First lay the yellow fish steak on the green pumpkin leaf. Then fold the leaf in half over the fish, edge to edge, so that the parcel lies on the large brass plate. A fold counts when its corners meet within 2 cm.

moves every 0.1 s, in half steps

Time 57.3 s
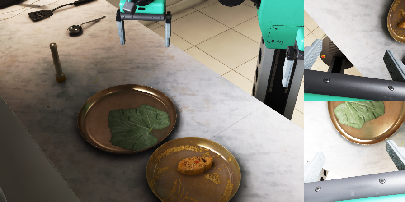C541 R488648479501600501401501512110e467598569 L583641422500600500401500510110e672598448

R503498502 L503498502
R501498503
R499500502498504499500
R495506501499508497500
R491512504499514495500e490524501
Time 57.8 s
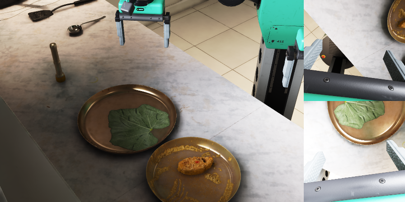C541 R487649478502600500401501514110e467599570 L583641422500600500401501511110e672598448

R486518503497520493500e484538504
R483524501498524492500e481544507 L501498503
R482530499497528489500e481550500
R484538495497530489500e479560499
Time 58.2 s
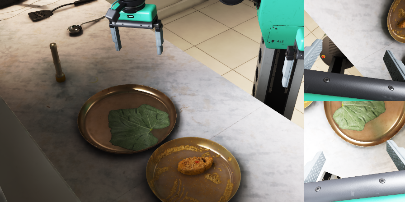C541 R483655478509600498406509532110e463608571 L583641422500600500401501511110e672598448

R486544492498532487500e480564495
R492550486502536485500e478574487
R499556478503536483500e478582475
R506560471505536484500e479586469
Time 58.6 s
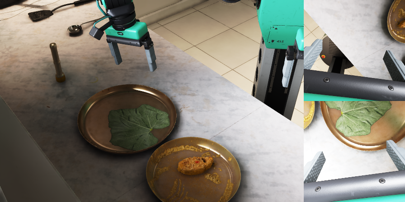C541 R481666475519598495419519555110e458624569 L583641422500600500401500511110e672598448

R517560464507534485500e482584456
R527560455507532488500e485578444
R538558448509532489500e491574434
R549554443512530491500e495568422 Le496502500
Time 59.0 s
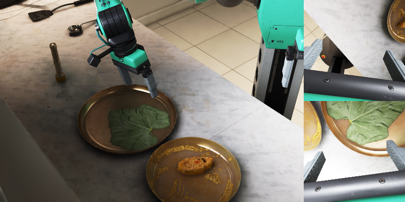C541 R486680465528596495438522575110e456640558 L583641422500600500401501511110e672598448

R556548438513528494500e500558416
R565538432511526497500e506542405
R568534434512524500500e511534404
R569524436510522506500e515518406
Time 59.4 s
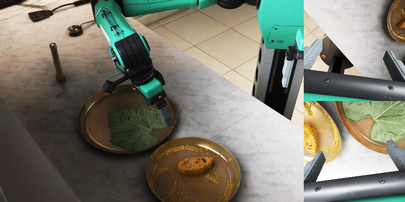C541 R497689452530595499453516587110e457650539 L583641422501600500401501511110e672597449

R569518439509520508500e519508406
R566508442507518511500e523500408
R563504447505516515500e526488411
R557498452504516516500e527482420
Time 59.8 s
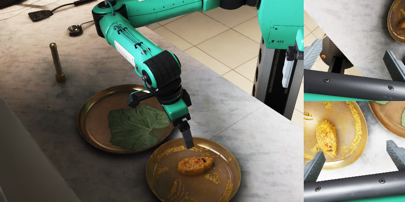C541 R513693437521598502466505594110e461650519 L583641422501600500401501511110e672598449

R550494456502516515500e527476428
R543492463500514516500e527470437
R536490468500512516500e526472446 Le496506500
R528488473498512515500e523472453
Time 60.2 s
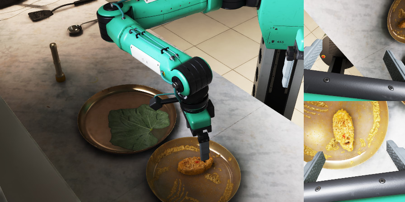C541 R522692429510599502476500597110e467644505 L583641422500600500401501511110e672597449

R524490479497510512500e520478463
R518490485497508510500e518480471 Le496502500
R513492489498506508500e512486479
R508494495e508494486
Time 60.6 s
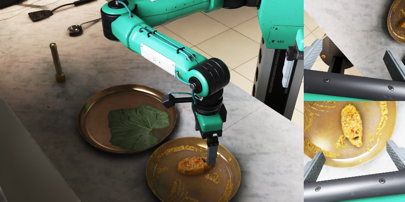C541 R526690424501600500483500599110e471639499 L583641422501600500401501511110e672597449

Le497506498
R502498501
hold
hold
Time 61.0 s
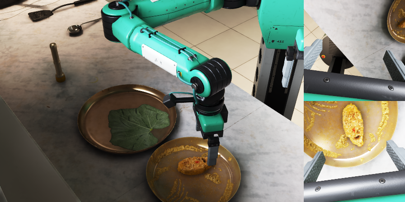C541 R526690423500600500483500599110e471639498 L582641422500600500401501511110e672597449

hold
hold
R503498502
R504496505
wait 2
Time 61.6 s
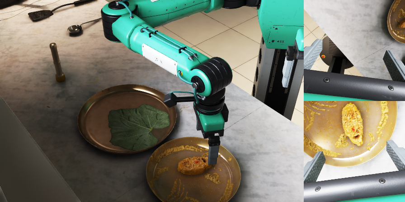C541 R527690424500600500483500599110e471639499 L583641422500600500401501511110e672597448

hold
R494514499500500500482e500502500
R485534498500498500460e498508503
R479548497500498500463e495514504
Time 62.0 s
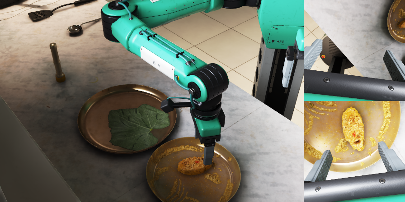C541 R524695423501600500483500598072e470640499 L583641422500600500401501511110e672597448

R477556495499498502477
R485554498499498502500
R493548500
R499540502
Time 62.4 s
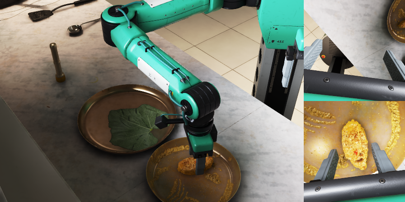C541 R521707422500600500481500598059e470644500 L583641422500600500401501511110e672597449

R502530501
R502516501
hold
hold
R503498502500500500474
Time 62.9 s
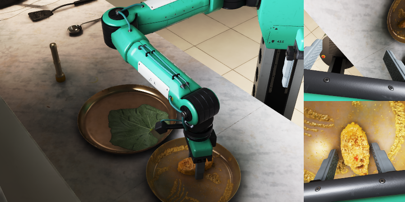C541 R521710422500600500481500598059e470646500 L583641422500600500401501511110e672597449

hold
hold
R501496503500500500496
hold
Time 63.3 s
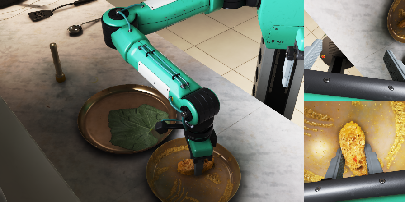C541 R521710422500600500481500598034e470646500 L583641422500600500401501511110e672597449

R502498501
hold
hold
hold
R501474503
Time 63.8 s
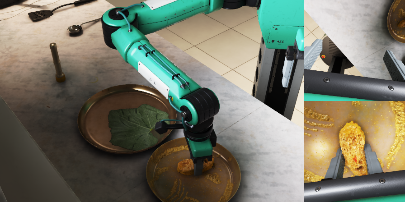C541 R521710422500600500481500598034e470646500 L583641422500600500401501511110e672597449

R500450504
R494432513500504500500
R485428528500510500500
R468446553500520500500e473480549
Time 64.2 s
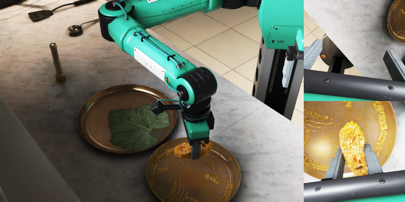C541 R518696426500600500487500599034e468642504 L583641422500600500401500511110e672597449

R453478574500530500500e463490573
R444492585500536500500e464498590
R442498589500536500500e466500594
R443498587500536500500
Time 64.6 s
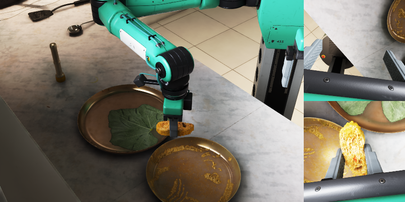C541 R505695445500600499513501599034e460641523 L582641422501600500401501511110e672597449

R443498587502536501500
R446498586502534501500
R446500586500534500500
R446510582500534500500
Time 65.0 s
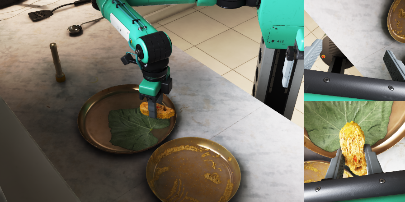C541 R493695463500600499539501592034e456641547 L583641422500600500401500511110e672597448

R452524572503530499500
R470534545503518499500
R489538519500506500500
R500524504499502502500
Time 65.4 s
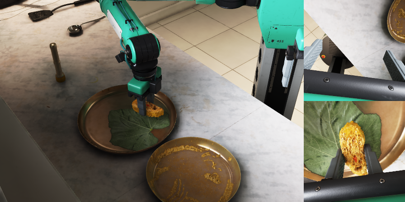C541 R487703472500600500550500587034e456641559 L583641422500600500401501511110e672598448

hold
hold
hold
hold
hold
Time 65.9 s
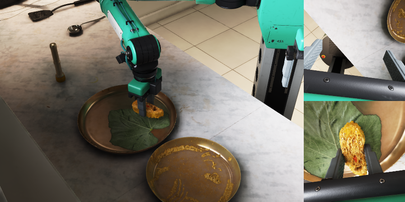C541 R487703472500600500550500587034e456641559 L583641422500600500401501511110e672597448

R503496499
R503496499
hold
hold
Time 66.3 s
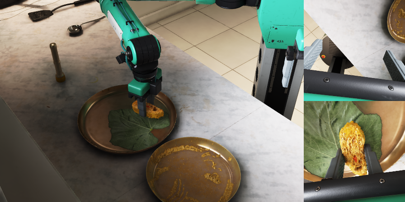C541 R487703471500600500550500587034e456641559 L583641422500600500401501511110e672597448

R501510503
R501524503
R498528503500498500500
R499524502
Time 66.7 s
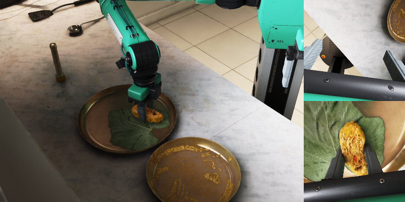C541 R487708472500600500549500587034e456641559 L583641422500600500401501511110e672597448

R501514503
R502504504500500500522
hold
hold
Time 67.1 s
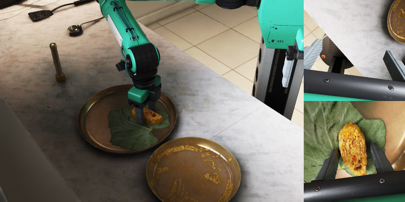C541 R487710472500600500549500587056e456642559 L583641422500600500401501511110e672597448

hold
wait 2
R502474501
R499450497500500500489
R487442478
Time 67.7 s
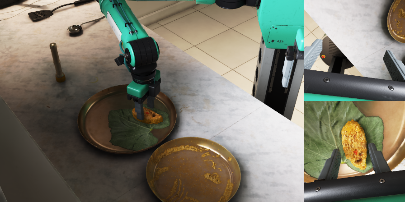C541 R486703471500600500549500587045e456641559 L583641422500600500401501511110e672597448

R472448453503496499479
R461468430
R452490417503496499488
R452510417503494499500e505500421 Le497502501
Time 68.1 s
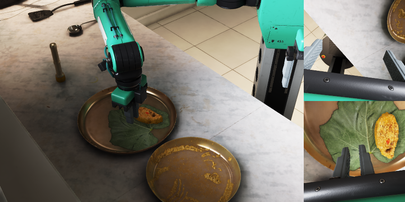C541 R476699455501600503546497589017e456642547 L582641422500600500401501511110e672598448

R457520425501494498500
R469524444
R481528465
R491518483
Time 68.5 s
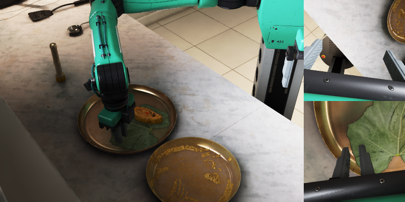C541 R470704444502600503545496589017e457642535 L583641422501600500401501511110e672597449

R500504496499500502500
hold
R501498503
R501502503
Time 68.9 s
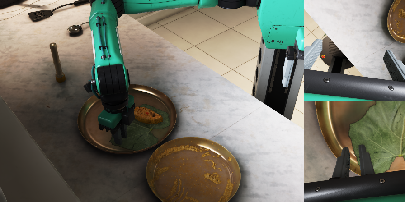C541 R470705443502600503544497589017e457643534 L583641422500600500401501510110e672597449

R501516503
R499532502
R499534502
R501524503
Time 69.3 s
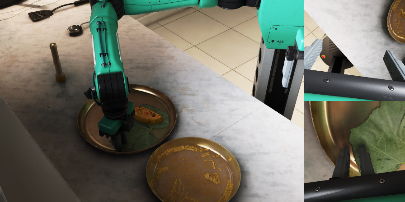C541 R469711443502600503545496589017e457644534 L583641422501600500401501511110e672597449

R502510501
R502506501500500500492
hold
R501506503500500500495
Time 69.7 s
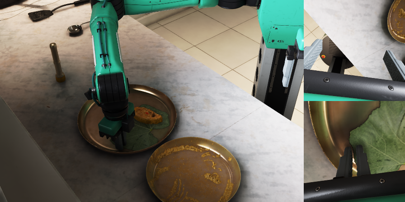C541 R469711443502600503545497589008e457644534 L583641422500600500401500511110e672597449

hold
hold
hold
R505484510496500502500
R507460519491500506500
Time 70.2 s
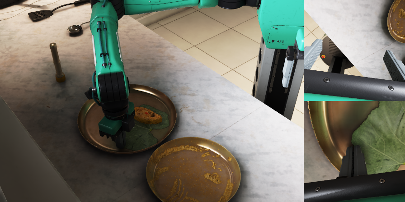C541 R469711444501600502545498589001e457644535 L583641422501600500401501511110e672597449

R513434529486500508500
R519422537483500509500
R524426545483500509500
R528436554483500509500
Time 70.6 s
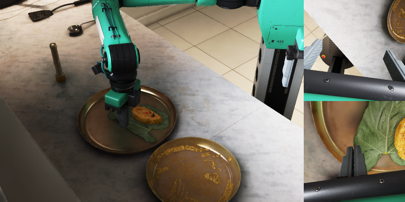C541 R473696451495599490544511589001e455641548 L583641422500600500401500511110e672597449

R532450564483500509500
R537462571484500507500
R537480574486500508500
R539498575485500510500e512506584 Le496502500
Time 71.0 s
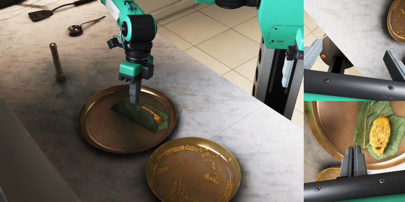C541 R480688466489597477543525587001e456640567 L583641422501600500401501511110e672597449

R538516572483500509500
R536530568481500507500
R529548560483500509500
R524556545486500508500
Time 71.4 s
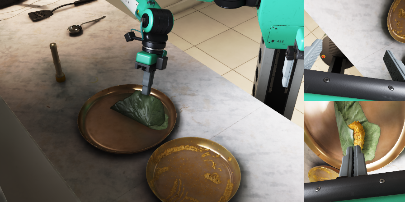C541 R487694481482592465541540582001e461641586 L583641422500600500401501511110e672597449

R517556529490500505500
R510550518493500503500e506500518
R505542508495500501500
R503532502
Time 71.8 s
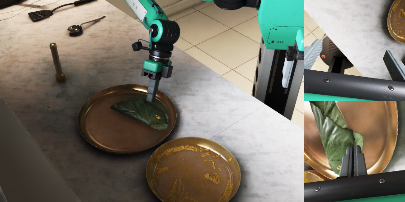C541 R490706485479589459540546579001e463640591 L583641422501600500401501511110e671598449

R502518501
hold
hold
hold
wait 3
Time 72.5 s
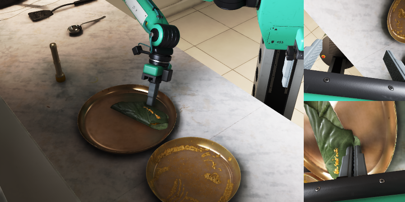C541 R490709485479589459540546579001e463640590 L583641422500600500401501511110e671598449

R502498501500500500511
hold
hold
hold
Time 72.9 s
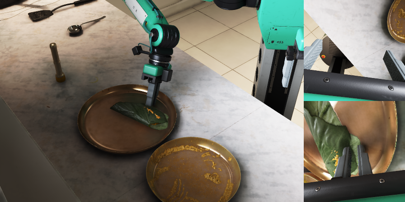C541 R490709485480589459540546579012e463640590 L583641422501600500401501511110e671598449

R505492508505500499500
R510480518516500493500
R506470520522504487506
R496460511523510486500
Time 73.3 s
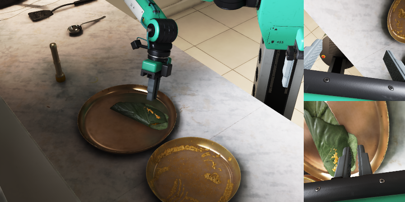C541 R490704488485594470544534583012e463640590 L583641422500600500401501511110e671598449

R486460503521518485512
R480470498518524485500
R478484494513530489518
R476492493510532492500
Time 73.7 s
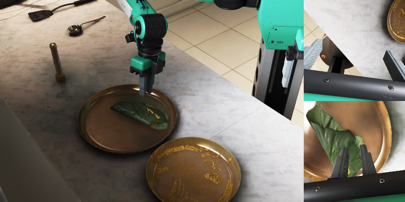C541 R485699486490598484563519576030e461641584 L583641422501600500401501511110e671598449

R476496493508532491515
R476496493508532491500
R476498493507534492506
R476498493507534492500
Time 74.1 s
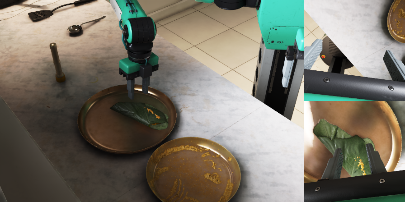C541 R480699485493599492581510558042e459641579 L583641422500600500401501511110e671598449

R479500492508532491506
R481506496508532491500
R488506497506524494500
R496502500501512498500
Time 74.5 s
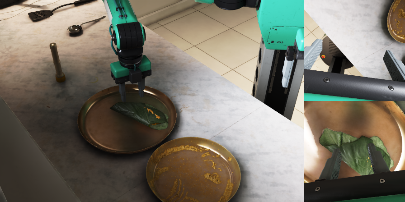C541 R476700483498600498591502541048e458641576 L582641422501600500401501511110e672598449

Re501486494
R502498501500500500500e500480496
R502496501e501480491
Re500484496
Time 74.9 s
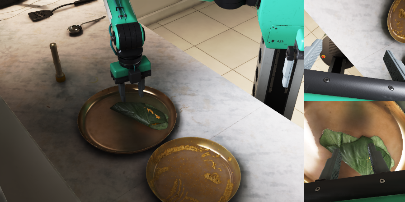C541 R476700483498600499591502540048e458637575 L583641422501600500401501510110e672597449

Re500484496
Re500480496
Re500478496
Re500480496
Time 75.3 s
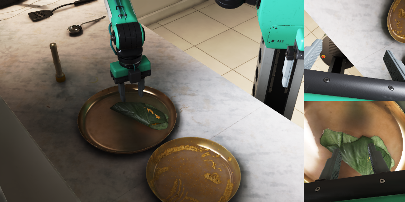C541 R476700483498600498591502540048e458633575 L583641422501600500401501511110e672597449

Re500480496
Re501478494
R502498501e502476489
Re501480491
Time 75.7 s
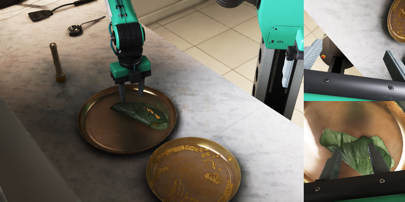C541 R476700483498600498591502540048e459627574 L583641422501600500401501511110e672598449

Re502478489
Re503472490
R503498502e504468489
Re504468489
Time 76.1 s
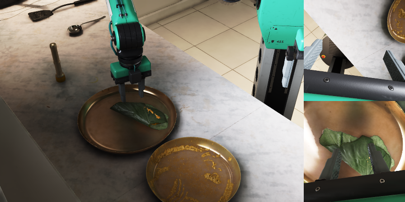C541 R476700483498600498592502540048e460621573 L583641422501600500401501511110e672598449

R502496501500498500500e506464487
Re507462485
R503498502e509458482
Re511454481
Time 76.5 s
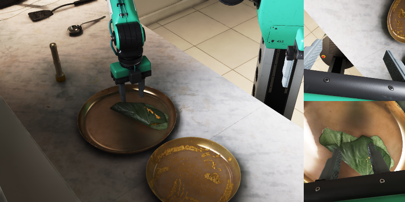C541 R476700483498600499591502541048e462611570 L583641422501600500401501511110e672597449

Re513452478
Re516450474
R502498501e518446471
R504498500e521446469
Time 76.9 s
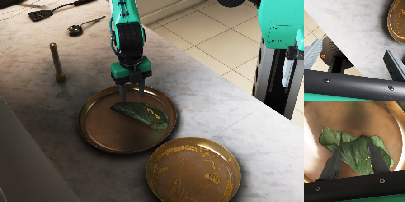C541 R476700483498600499591502541048e465599565 L583641422501600500401501511110e672597449

Re524444463
Re527446463
Re528448461
R503498502e530452458
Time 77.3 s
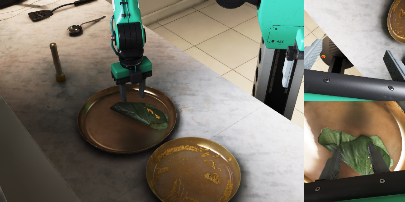C541 R476700483498600498591502541048e472587557 L583641422501600500401501511110e672597449

Re531454456
Re532458454
R502498501e532462454
Re533466452
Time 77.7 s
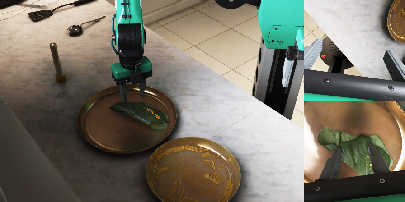C541 R476700483498600498591503541048e479576548 L583641422501600500401501511110e672597449

R502510504501502498503e522480452
R505534508502510497500e500506453
R505548508502514497500e486522457
R502544504502508497500e485526463
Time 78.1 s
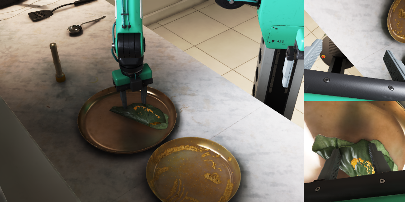C541 R476708484500600500594500534051e481575538 L583641422501600500401501511110e672597449

R503530502e488520474
R503512502e494512487
R502490504499496502497e498502503
R502472504500488500500e500496523
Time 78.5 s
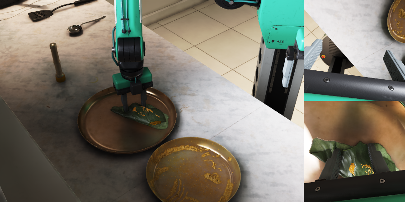C541 R476709484500600500593500536048e480577536 L583641422500600500401500511110e672597449

R505454499500478500496e502490536
R514444492500470500500
R528452484500466500497
R544474470500466500500
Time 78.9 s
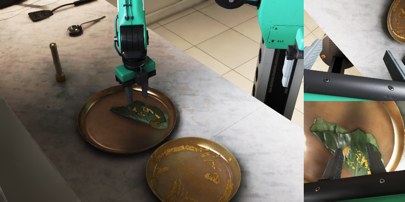C541 R480699481500600500582500557041e481574544 L583641422500600500401501511110e672597449

R554490460502466501497
R559496456500464500500
R561496457500464500496
R560496459500464500500e492520460
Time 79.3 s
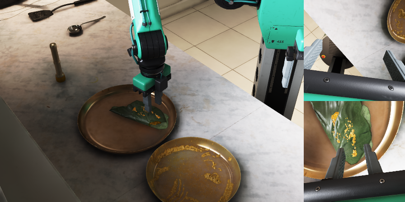C541 R493699471500600501564499577034e482576536 L582641422501600500401501511110e671597449

R555500463498464499496e482532468
R544512473498466499500e482532468
R530524485498468499500
R517534499498470499500
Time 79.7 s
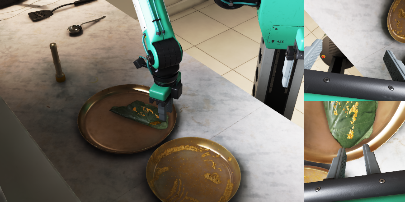C541 R501703465500600500542500591030e479581529 L583641422501600500401501511110e671597449

R509540505500476500500
R504538505
R502530501498498499497
hold
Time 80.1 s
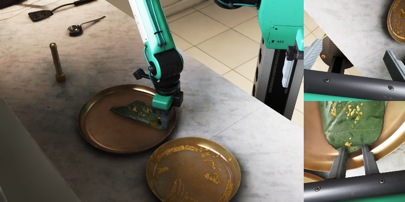C541 R501710466501600500535499594027e477586524 L583641422500600500401501511110e672597449

hold
R501498503499500502500
hold
hold
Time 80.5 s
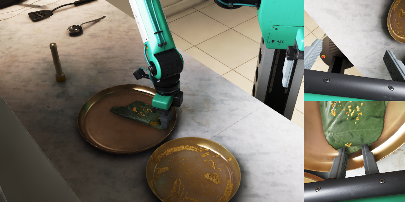C541 R501710466500600500535500594027e477585524 L583641422500600500401501511110e672597449

hold
R502480501
R501458503500500500506
R497434505
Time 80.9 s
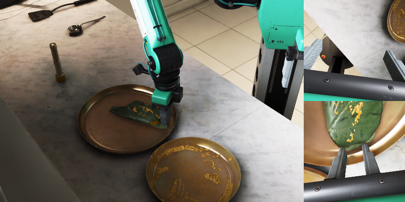C541 R501704466500600500535500594033e477584527 L582641422501600500401501511110e671597449

R490418508500500500520
R478414513e504476563
R469414516502500501515e505478566
R466416517
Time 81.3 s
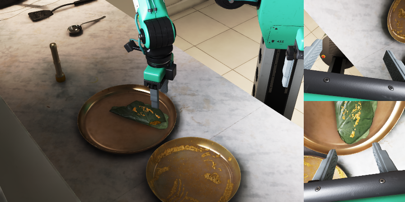C541 R497688468501600500535500594063e478579542 L583641422500600500401500511110e672597449

R466420517502500501507
R473438514
R482458510
R492478505
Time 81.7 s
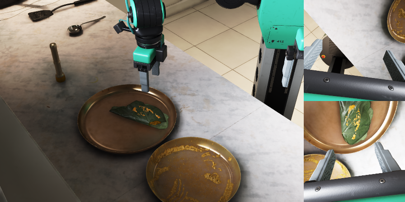C541 R490674471501600500535500594070e478578553 L583641422500600500401501511110e672597449

R499490502
R502498501499500502500
hold
hold
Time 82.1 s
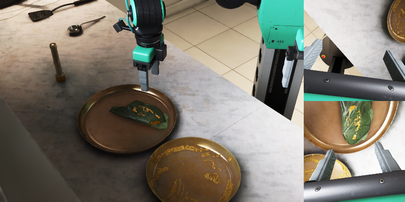C541 R490674471500600500535500594070e478577554 L583641422501600500401501511110e672597449

R497508510493496500495
R489520519485490502485
R484532526475486503500e488522556
R483540532469482505476e490524567
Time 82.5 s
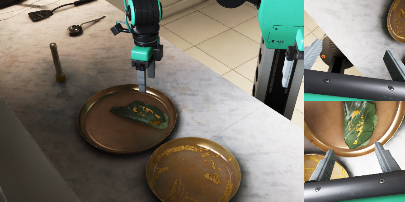C541 R487680475499599486527514595070e477580562 L582641422501600500401501511110e672597449

R483540532469482505500e495524567
R483540532469482505467e499522563
R483540532469482505500e503518558
R483542532469480505483e504516551
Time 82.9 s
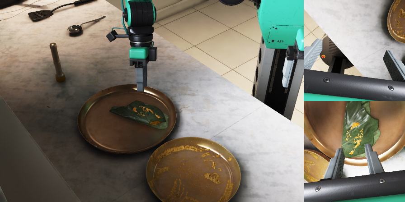C541 R483689481500593462512537592028e477585577 L583641422500600500401500510110e672597449

R483542532469480505500e504518544
R482540534469482505491e503520542
R484538535469482505500
R485534533470482503495
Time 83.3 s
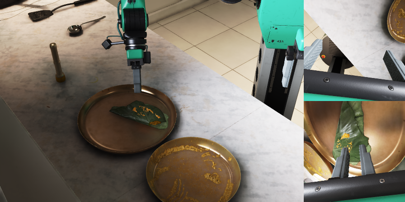C541 R479699488504581442498558581014e478589587 L583641422500600500401500511110e672597449

R485528528476486502500
R489522522483490501500
R497512512492494502500
hold
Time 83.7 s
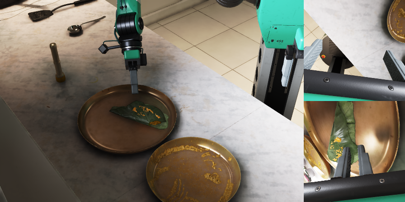C541 R477703492508574433493567574014e477604601 L582641423501600500401501511110e672597449

hold
hold
hold
hold
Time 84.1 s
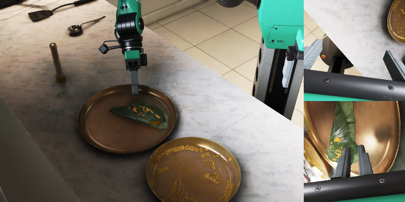C541 R477703492507574434492567574014e477603601 L583641422500600500401501510110e672597449

R500498504
hold
hold
hold
R504508498500500500503
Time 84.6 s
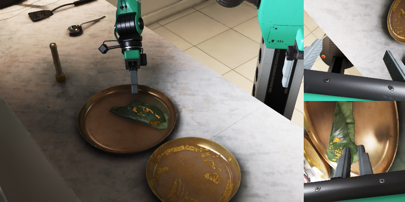C541 R477703492507574434492567574014e477604602 L583641422500600500401501511110e672597449

R505518491
R505520484
R507516481
R509510482
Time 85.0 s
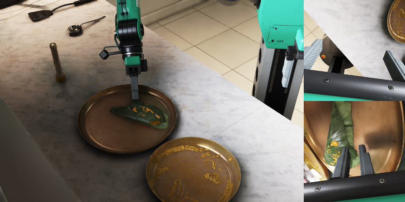C541 R478707489507575434492567574017e473599590 L582641422501600500401501511110e672597449

R508504484e491466429
R504500489e494484459
Re497498486
hold
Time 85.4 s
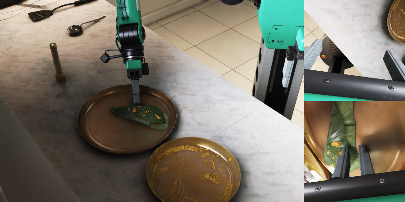C541 R478708486507575434492566574017e472593580 L583641422500600500401501511110e672598449

hold
hold
R502498501499500502492
R502498501499500502492
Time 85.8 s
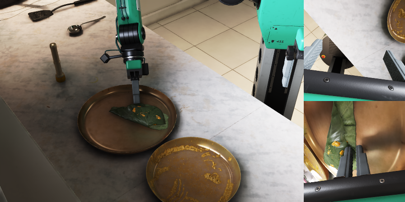C541 R478708486507575434492567574007e472593579 L583641422501600500401501511110e672598449

R502498501500500500495
hold
hold
hold
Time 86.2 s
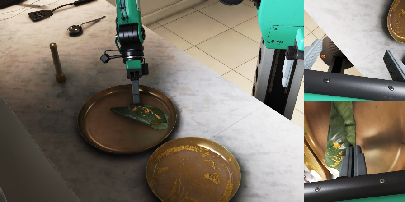C541 R478708486507574434492567574002e472593580 L583641422501600500401501511110e672598449

hold
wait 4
R504498500
hold
hold
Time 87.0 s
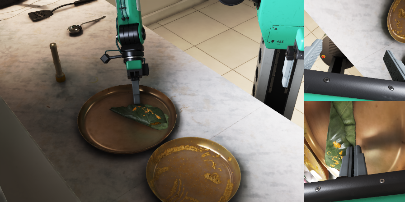C541 R478708486507575434492567574002e472592579 L583641422501600500401501511110e672598449

hold
hold
R506482501500504500500
R512470503500508500500
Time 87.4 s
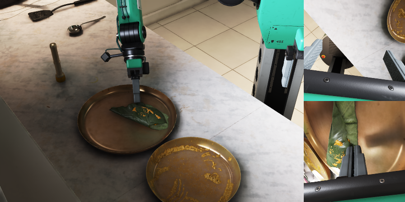C541 R479706486506575434494567574002e473590577 L582641422501600500401501511110e672598449

R520476505500514500500
R525486506498522499500
R524498503498524499500
R521512503500522500500
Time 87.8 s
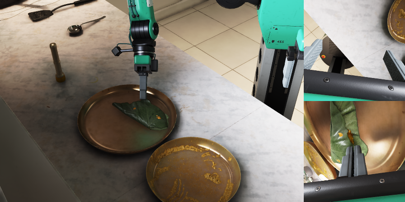C541 R483704487495574433506567574002e479577560 L583641422500600500401500511110e672598449

R515520507500516500500
R510524506500508500500
R505516503498504499500
R503506502
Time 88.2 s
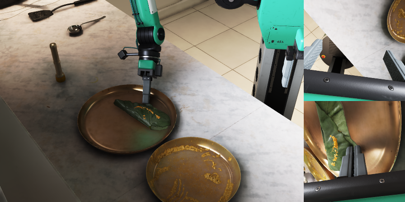C541 R485709487491574433511567573002e477579550 L582641422501600500401501511110e671598449

hold
hold
hold
hold
R501498503500500500510
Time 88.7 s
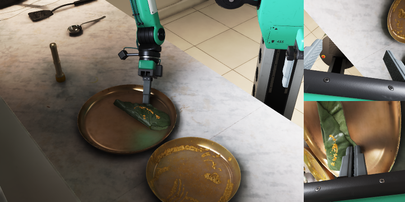C541 R485709487491574434510567573002e477579550 L583641422500600500401501510110e672598449

hold
hold
hold
R501496505504500500500
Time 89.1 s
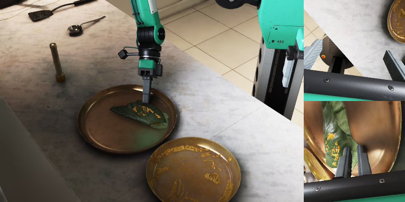C541 R485708487491574433510567573011e477579550 L583641422500600500401500511110e671598449

R503482518512498500500
R504464524517496499509
R503446514522490499500
R500436504528484500509
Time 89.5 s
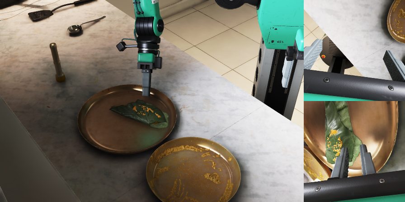C541 R485701490494581442508558581020e486569554 L583641422501600500401501511110e672598449

R496432500531482500500
R496436500529484499503
R497450501522488499500
R497464501514492499500e499506532
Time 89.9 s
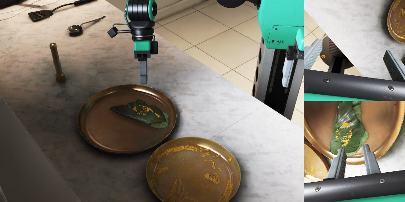C541 R484688490501591460498540591030e494564568 L583641422501600500401501511110e671598449

R500482500507496500500e492508516
hold
R503498502
hold
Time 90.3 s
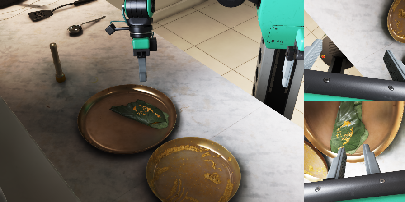C541 R484686490502593463497537593030e494565571 L583641422501600500401501511110e671597449

R501504503497500501497
R497520501490500501500
R493540500481500500494
R487556499473500498500
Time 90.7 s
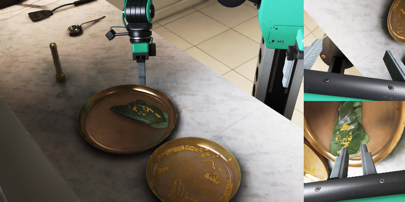C541 R482693489501589454497546589021e490567570 L583641422500600500401500511110e671597449

R484562500469500498496
R485564498468500499500
R490554494474500501500
R497536486486500501500
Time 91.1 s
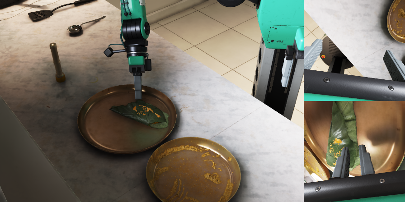C541 R479706488503577436497564577017e477583572 L582641422501600500401501511110e672597449

R500520484
R503508490
hold
hold
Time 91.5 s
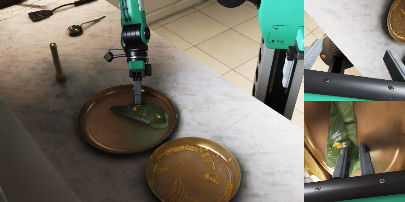C541 R479708486502577436497564577017e474584567 L583641422500600500401500511110e672597449

hold
R502500501500500500492
hold
hold
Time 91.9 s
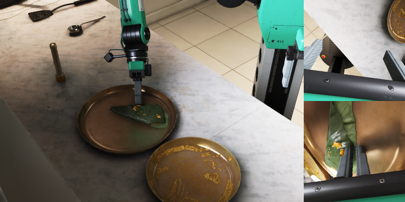C541 R479709486502577436497564577008e474585567 L583641422501600500401501511110e672597449

hold
R503496502500500500495
hold
R502496501
hold
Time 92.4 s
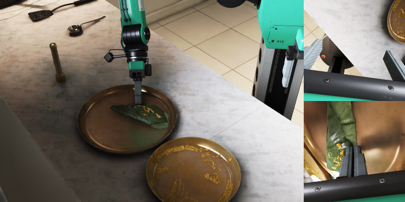C541 R479708486502577436497564577002e474585567 L583641422500600500401501511110e672597449

hold
hold
R500486500501506491500
R499476497502512480500
R499468495504516474500
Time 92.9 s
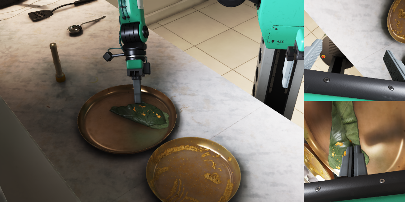C541 R479706485505577436505563577002e474587575 L583641422500600500401500511110e672597449

R498466492505520473500
R497466489509520473500
R497466486514520473500
R493466484516520474500
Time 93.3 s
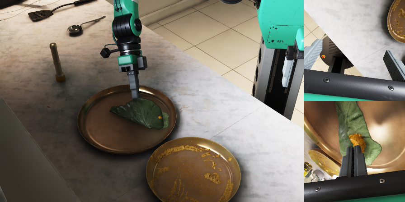C541 R478700483511579439526556578002e474592584 L583641422500600500401501511110e672598449

R491468483519520476500e500486477
R491472480521520477500e498480461
R488474477522520478500e495484455
R484478472523520481500e492490451
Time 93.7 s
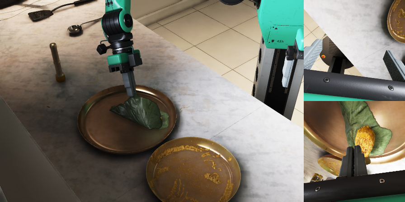C541 R475693478518585451550535579002e475588578 L583641422501600500401501511110e672597449

R484482469524520484500
R483488466525520485500
R480494464526520488500e481508435
R476504462527522490500e475522433
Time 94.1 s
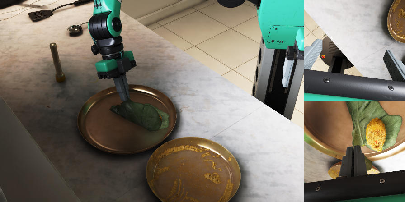C541 R471691470522591466565513575002e472587565 L583641422500600500401501511110e672597449

R474512461527522493500
R475522459529518494500
R477528460530516497500
R476538462531516500500
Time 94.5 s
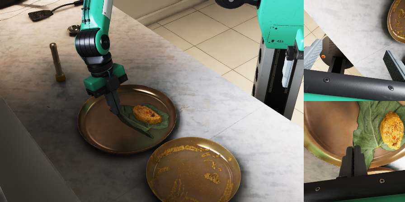C541 R465696461522596484575493565002e469591547 L583641422501600500401501511110e672597449

R478544463531514502500e499530390
R482548468530508504500e499542397
R482546475526504507500e507538404
R482536480520502505500e513528417
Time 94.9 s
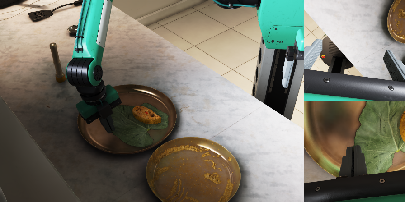C541 R460707454519598505580481557002e469598525 L582641422501600500401501511110e672597449

R483524482513502506500e510524436
R489510491
R498500499502500501500
hold
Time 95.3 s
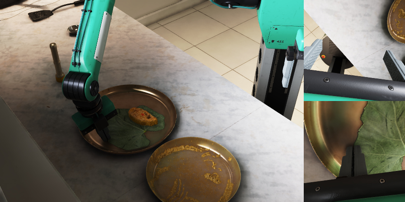C541 R457710451517598512581479555002e471601517 L583641422500600500401501511110e672597449

hold
hold
R506478509488498497500
R510458518475496494500
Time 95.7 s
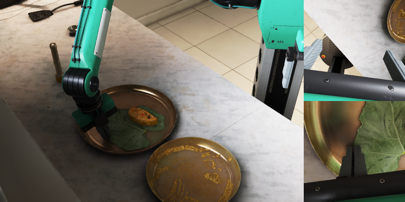C541 R457707452519598506580481557002e470600520 L583641422500600500401501511110e672597449

R515446525468492495500
R517442529466490498500e482490608
R523446532465488500500e490490606
R526452534468484502500
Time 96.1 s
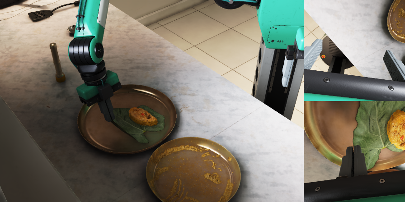C541 R462696458521596482575496566002e466597545 L583641422500600500401501511110e672597449

R530460539470482503500
R531466545471480506500
R534474548474478508500
R535482551475476511500
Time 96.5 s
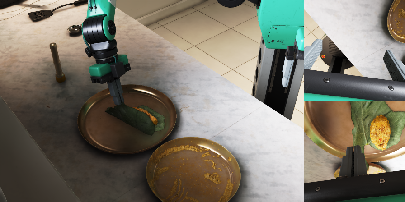C541 R468690467520591465563515576002e468594566 L583641422500600500401501511110e672597449

R535494551477474514500
R536504549481474516500
R533514546481478519500e522480537
R529522541481480524500
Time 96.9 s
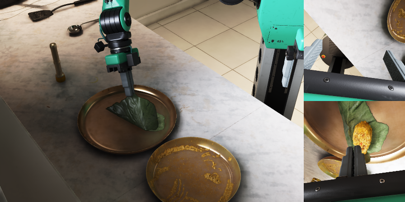C541 R475692478515587454545535582002e473591579 L583641422501600500401501511110e672597449

R523528535482484526500
R518530527483486527500
R514528520486490524500
R513524513486494520500
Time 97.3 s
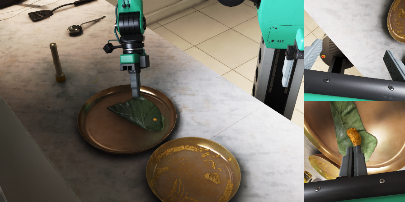C541 R479698483503583444529553580002e479580573 L583641422501600500401501511110e672597449

R514522508487494518500e536434358
R513528506483494520500e523466353
R509534505481496524500
R501534505488498521500
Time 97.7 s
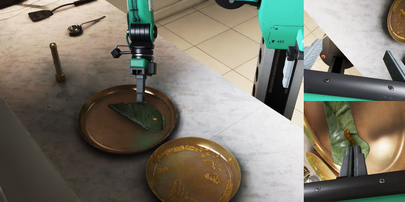C541 R480705484493576435516565574002e484572542 L583641422500600500401501510110e672597449

R498530503493500515500
R501516503498500508500
hold
R503498502
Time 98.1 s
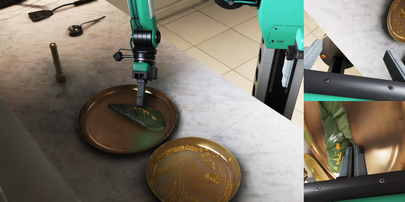C541 R480709484489574434512567573002e482575534 L583641422500600500401501511110e672597449

hold
hold
hold
R510492499503512499500
R518488497505524499500
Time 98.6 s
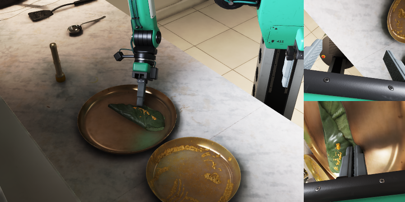C541 R480708484488575434514567573002e484574532 L583641422501600500401501510110e672597449

R522492495505528499500
R522496495505526499500e524494452
R519502495505524499500e515500464
R516504496504522498500e513504463
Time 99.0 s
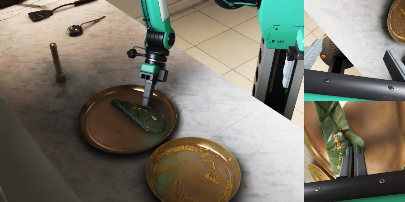C541 R485708483475578443531563572002e489572522 L583641422500600500401500510110e672597449

R513504498503512499500e510504471
Re503502488
R502498501500500500500
hold
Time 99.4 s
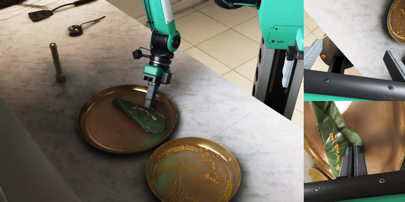C541 R486708482472579445535561571002e490573519 L583641422500600500401501511110e671597449

hold
hold
R496496502497490501500
R490498505495480501500
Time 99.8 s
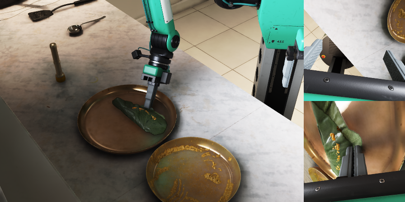C541 R486708482474579444533562571002e489573521 L583641422500600500401500511110e671597449

R485498510493474503500
R487500511493474503500
R488500509493476503500e473514549
R490498508495478501510e479512543
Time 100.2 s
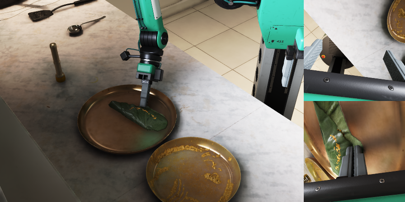C541 R482709484484575436518566573002e482575534 L582641422500600500401501511110e671598449

R494498506497488501500e486508524
Re491508504
hold
R501502503503498499503
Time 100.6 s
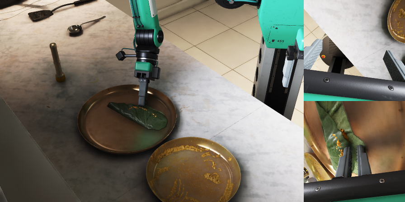C541 R482708484488574434514567573010e481576538 L583641422500600500401500511110e671597448

R502488513510492499500
R502470524517486499507
R498448515524484498500e539452582
R493432503531484500507e530468616
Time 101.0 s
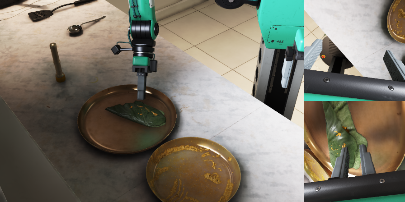C541 R481702487495581442507558581019e487569548 L582641422501600500401501511110e671597449

R489426498532482501500e511498628
R488428497531482500504e496520612
R487442499528486500500
R494458499520490498500
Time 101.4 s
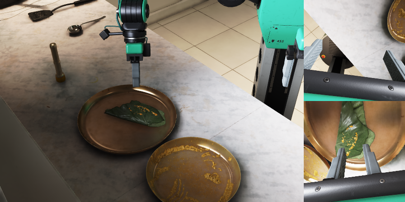C541 R479689486500591459498541591030e488570572 L583641422500600500401500510110e671597449

R500478500510494499500
hold
hold
hold
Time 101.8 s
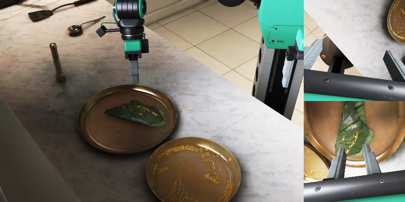C541 R478685486502594466494534594030e488571574 L583641422500600500401501511110e671597449

R502498501
hold
hold
hold
R504504498503494502500
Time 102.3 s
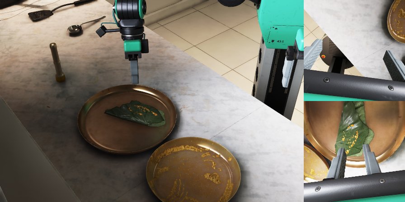C541 R478685486502594466495534594030e488571574 L583641422500600500401501511110e672597449

R506510490510486503497
R508518484513478506500
R510522480515472507500
R511524478517472506500
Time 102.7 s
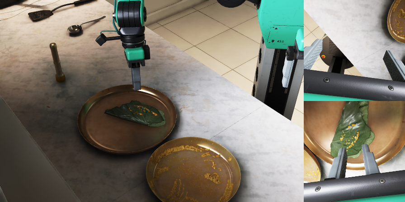C541 R479689482504597475479525594027e483573565 L583641422501600500401501511110e671597449

R511524478517472506497
R511524478517472506500
R511522478516470508500
R509522477516470508500
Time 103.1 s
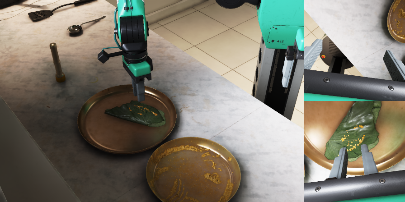C541 R481695477503599490457511590024e478577552 L583641422501600500401501511110e672597449

R508524479515474507500
R508534484511478504500e489522437
R506540490508484502497e490522443
R503536495
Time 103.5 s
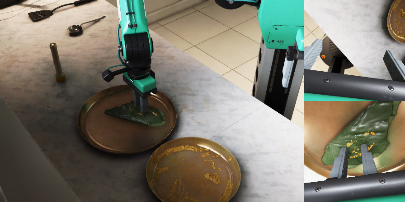C541 R482703473500600500442501582021e476581539 L583641422501600500401501511110e672597449

R503526499502498501500
R499510495
R493506489
R490508485
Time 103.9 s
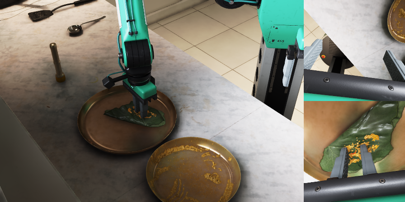C541 R482705472500600501442499581021e475584536 L583641423500600499401500511110e672597449

R490506485
R494506491
hold
hold
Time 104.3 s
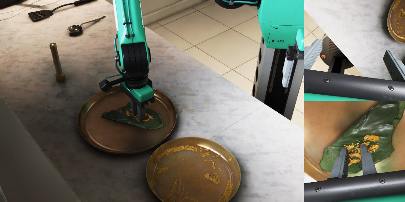C541 R480706469500600501442499581021e474585535 L583641422500600500401501511110e671597449

hold
hold
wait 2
R493504489
R483502474
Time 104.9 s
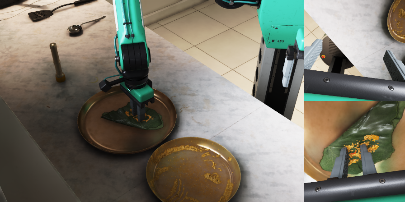C541 R480706468500600501441499581021e474586534 L583641422500600500401500511110e671597449

R478504463
R478504459
R476502458
R475502459
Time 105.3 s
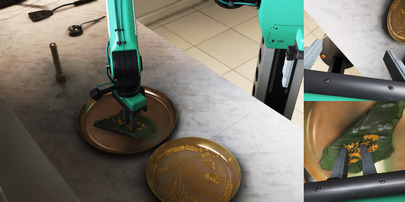C541 R474706459500600501441499581021e472590530 L583641422500600500401501511110e671597449

R477504460e498520468
R481504465e500516469
R486502473498500499500e501514475
R487502478e500512481
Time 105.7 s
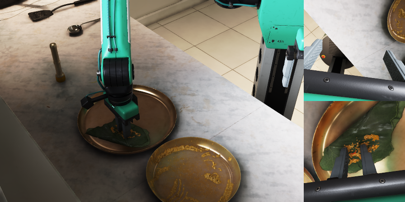C541 R470706451500600501441500581021e472593524 L583641422500600500401500511110e672597449

R490504482e500512481
R491504483e500512481
R494504491e498510487
R498502499e500506493
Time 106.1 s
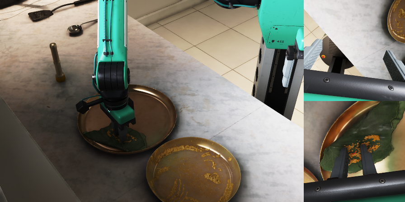C541 R468706447500600500441500581021e472594522 L583641422500600500401500511110e672597449

Re499506495
hold
R501500503
R501482503
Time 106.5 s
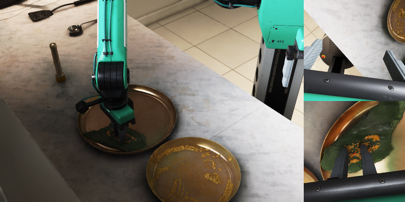C541 R468706447500600500441500581021e472594522 L583641422500600500401501511110e672597449

R500462507499500502512
R502446527499492502500
R505440550500484500524
R506450571500480500500e494480576
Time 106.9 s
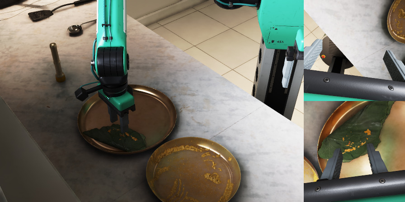C541 R468696452500600500437500577051e471591532 L583641422500600500401501511110e672597449

R506464583500476500509e495484581
R506478571502478501500e497492566
R503486549502484501500e499496541
R502492527
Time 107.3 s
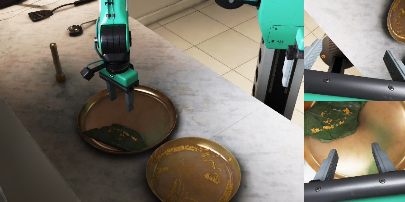C541 R469691466500600500426500568060e471588548 L583641423500600500401501510110e672597449

hold
hold
hold
R500502500500506500492
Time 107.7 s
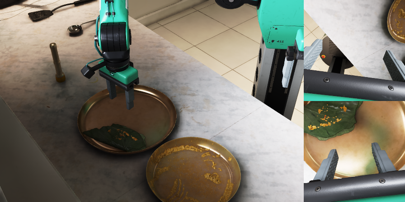C541 R469690468500600500425500566060e471587548 L583641422501600500401501511110e672597449

R497508498500516500479
R494514494500524500500
R491518492500530500485
R491522492500532500500
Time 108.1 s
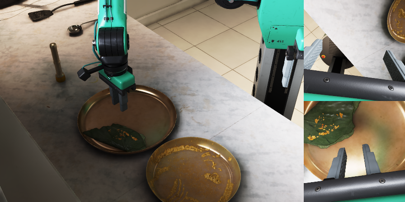C541 R467694466500600500437500578025e471588545 L583641422500600500401501511110e672597449

R491522492500532500486
R492520493500532500500e503502472
R491522492499532502489e502502469
R491528492499530502500e498510468
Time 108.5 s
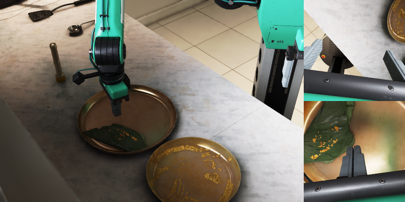C541 R465699464500600501456500590001e471588539 L583641422501600500401501511110e672597449

R492536493498524499500e495516469
R497538498498514499500
R500534500
R501526503
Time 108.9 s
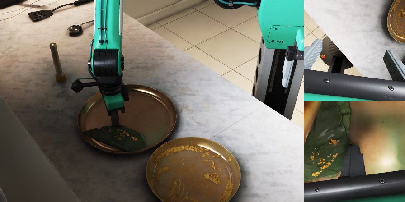C541 R463708463500600500470500595000e470592534 L582641422501600500401501511110e672597449

R502520504500500500500
R503510502
R503502502
hold
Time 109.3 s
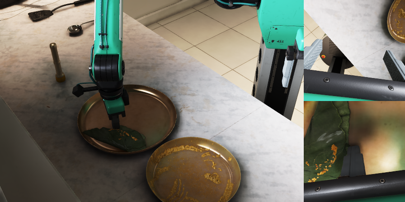C541 R463711463500600500470500595000e470593533 L583641422500600500401501511110e672597449

hold
R502496501500500500510
R502480504
R504460505500498500519
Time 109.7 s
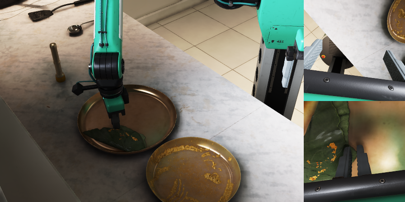C541 R463708463500600500470500595020e470593534 L582641422501600500401501511110e672597449

R508442510499492502500
R512436514499482502512e511474528
R516446517500474500500
R516460517502470501513
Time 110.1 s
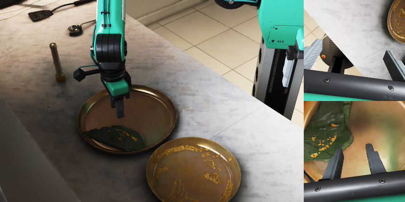C541 R466696466500600500455500590050e472587541 L583641422500600500401500510110e672597449

R516466517502470501500
R517466518500470500512
R516466519500470500500
R516466519502470501505
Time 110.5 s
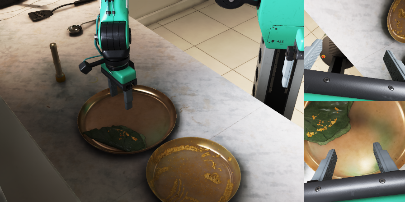C541 R468690469500600500438500579065e472586549 L582641422501600500401501511110e672597449

R513474513500476500500e503494514
R511482509500484500500e503496507
R506490506
hold
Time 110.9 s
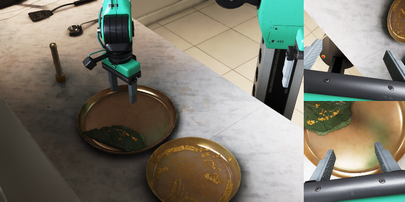C541 R470687471500600500429500570070e473584552 L583641422500600500401501511110e672597449

hold
R499508486500502500491
R497518466500502500475
R495530446500504500500
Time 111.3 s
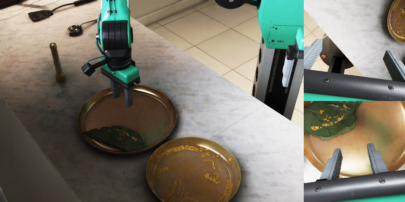C541 R470690465500600500429500571045e472586548 L583641422500600500401501511110e672597449

R494536433500506500484
R494540429500508500500e497528412
R495540431498506499497e502526415
R498542452497504501500
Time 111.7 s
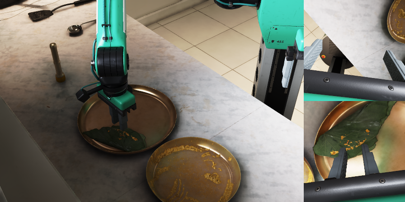C541 R468698452500600501433500574026e471592530 L582641422501600500401501511110e672597449

R501542475
R501534491
R501522498
R499510497498494499500
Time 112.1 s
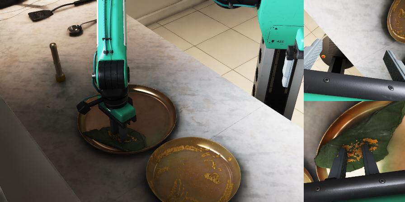C541 R467705448500600500433500574026e471596524 L583641422500600500401501511110e672597449

R497506493500488500500
R496506491500484500500
R496506491500484500500
hold
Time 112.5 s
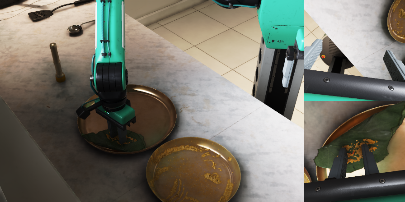C541 R466706446500600500425500566026e470598523 L583641422500600500401501511110e671597449

R500504500
hold
hold
R502486504
R503466507500498500507
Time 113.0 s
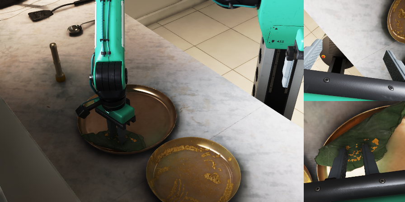C541 R466704446500600500425500566028e470598524 L582641422501600500401501511110e671597449

R504448521
R507438539500500500516e503472546
R514444562e502470562
R516458578500500500514e499476574
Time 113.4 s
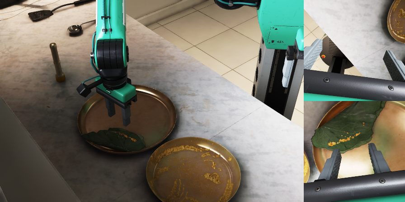C541 R468693455500600500425501566060e470592535 L583641422500600500401500511110e672597449

R515466584
R512470580502500501507
R511476563
R509482543
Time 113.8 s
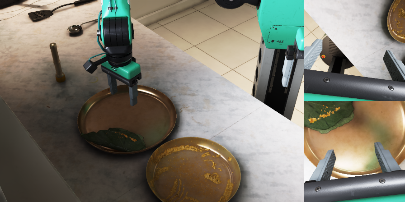C541 R470688469500600499425501566070e471588552 L583641422500600500401501511110e672598449

R505490522
hold
R502498504
hold
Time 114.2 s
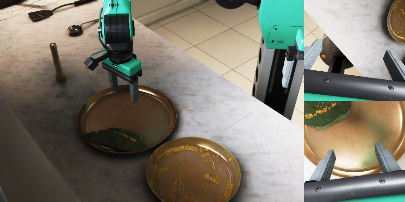C541 R471687472500600500425500566070e471587554 L583641422501600500401501511110e672598449

hold
hold
hold
hold
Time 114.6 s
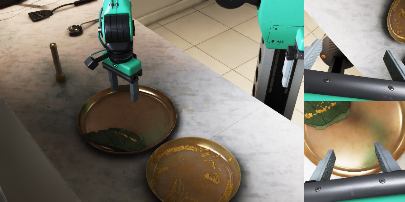C541 R471687472500600500425500566070e471587554 L583641422500600500401501511110e672597449

hold
hold
hold
hold
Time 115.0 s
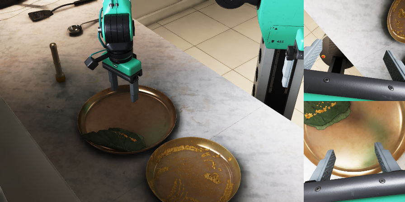C541 R471687472500600500425500566070e471587554 L583641422500600500401501511110e672598449

done
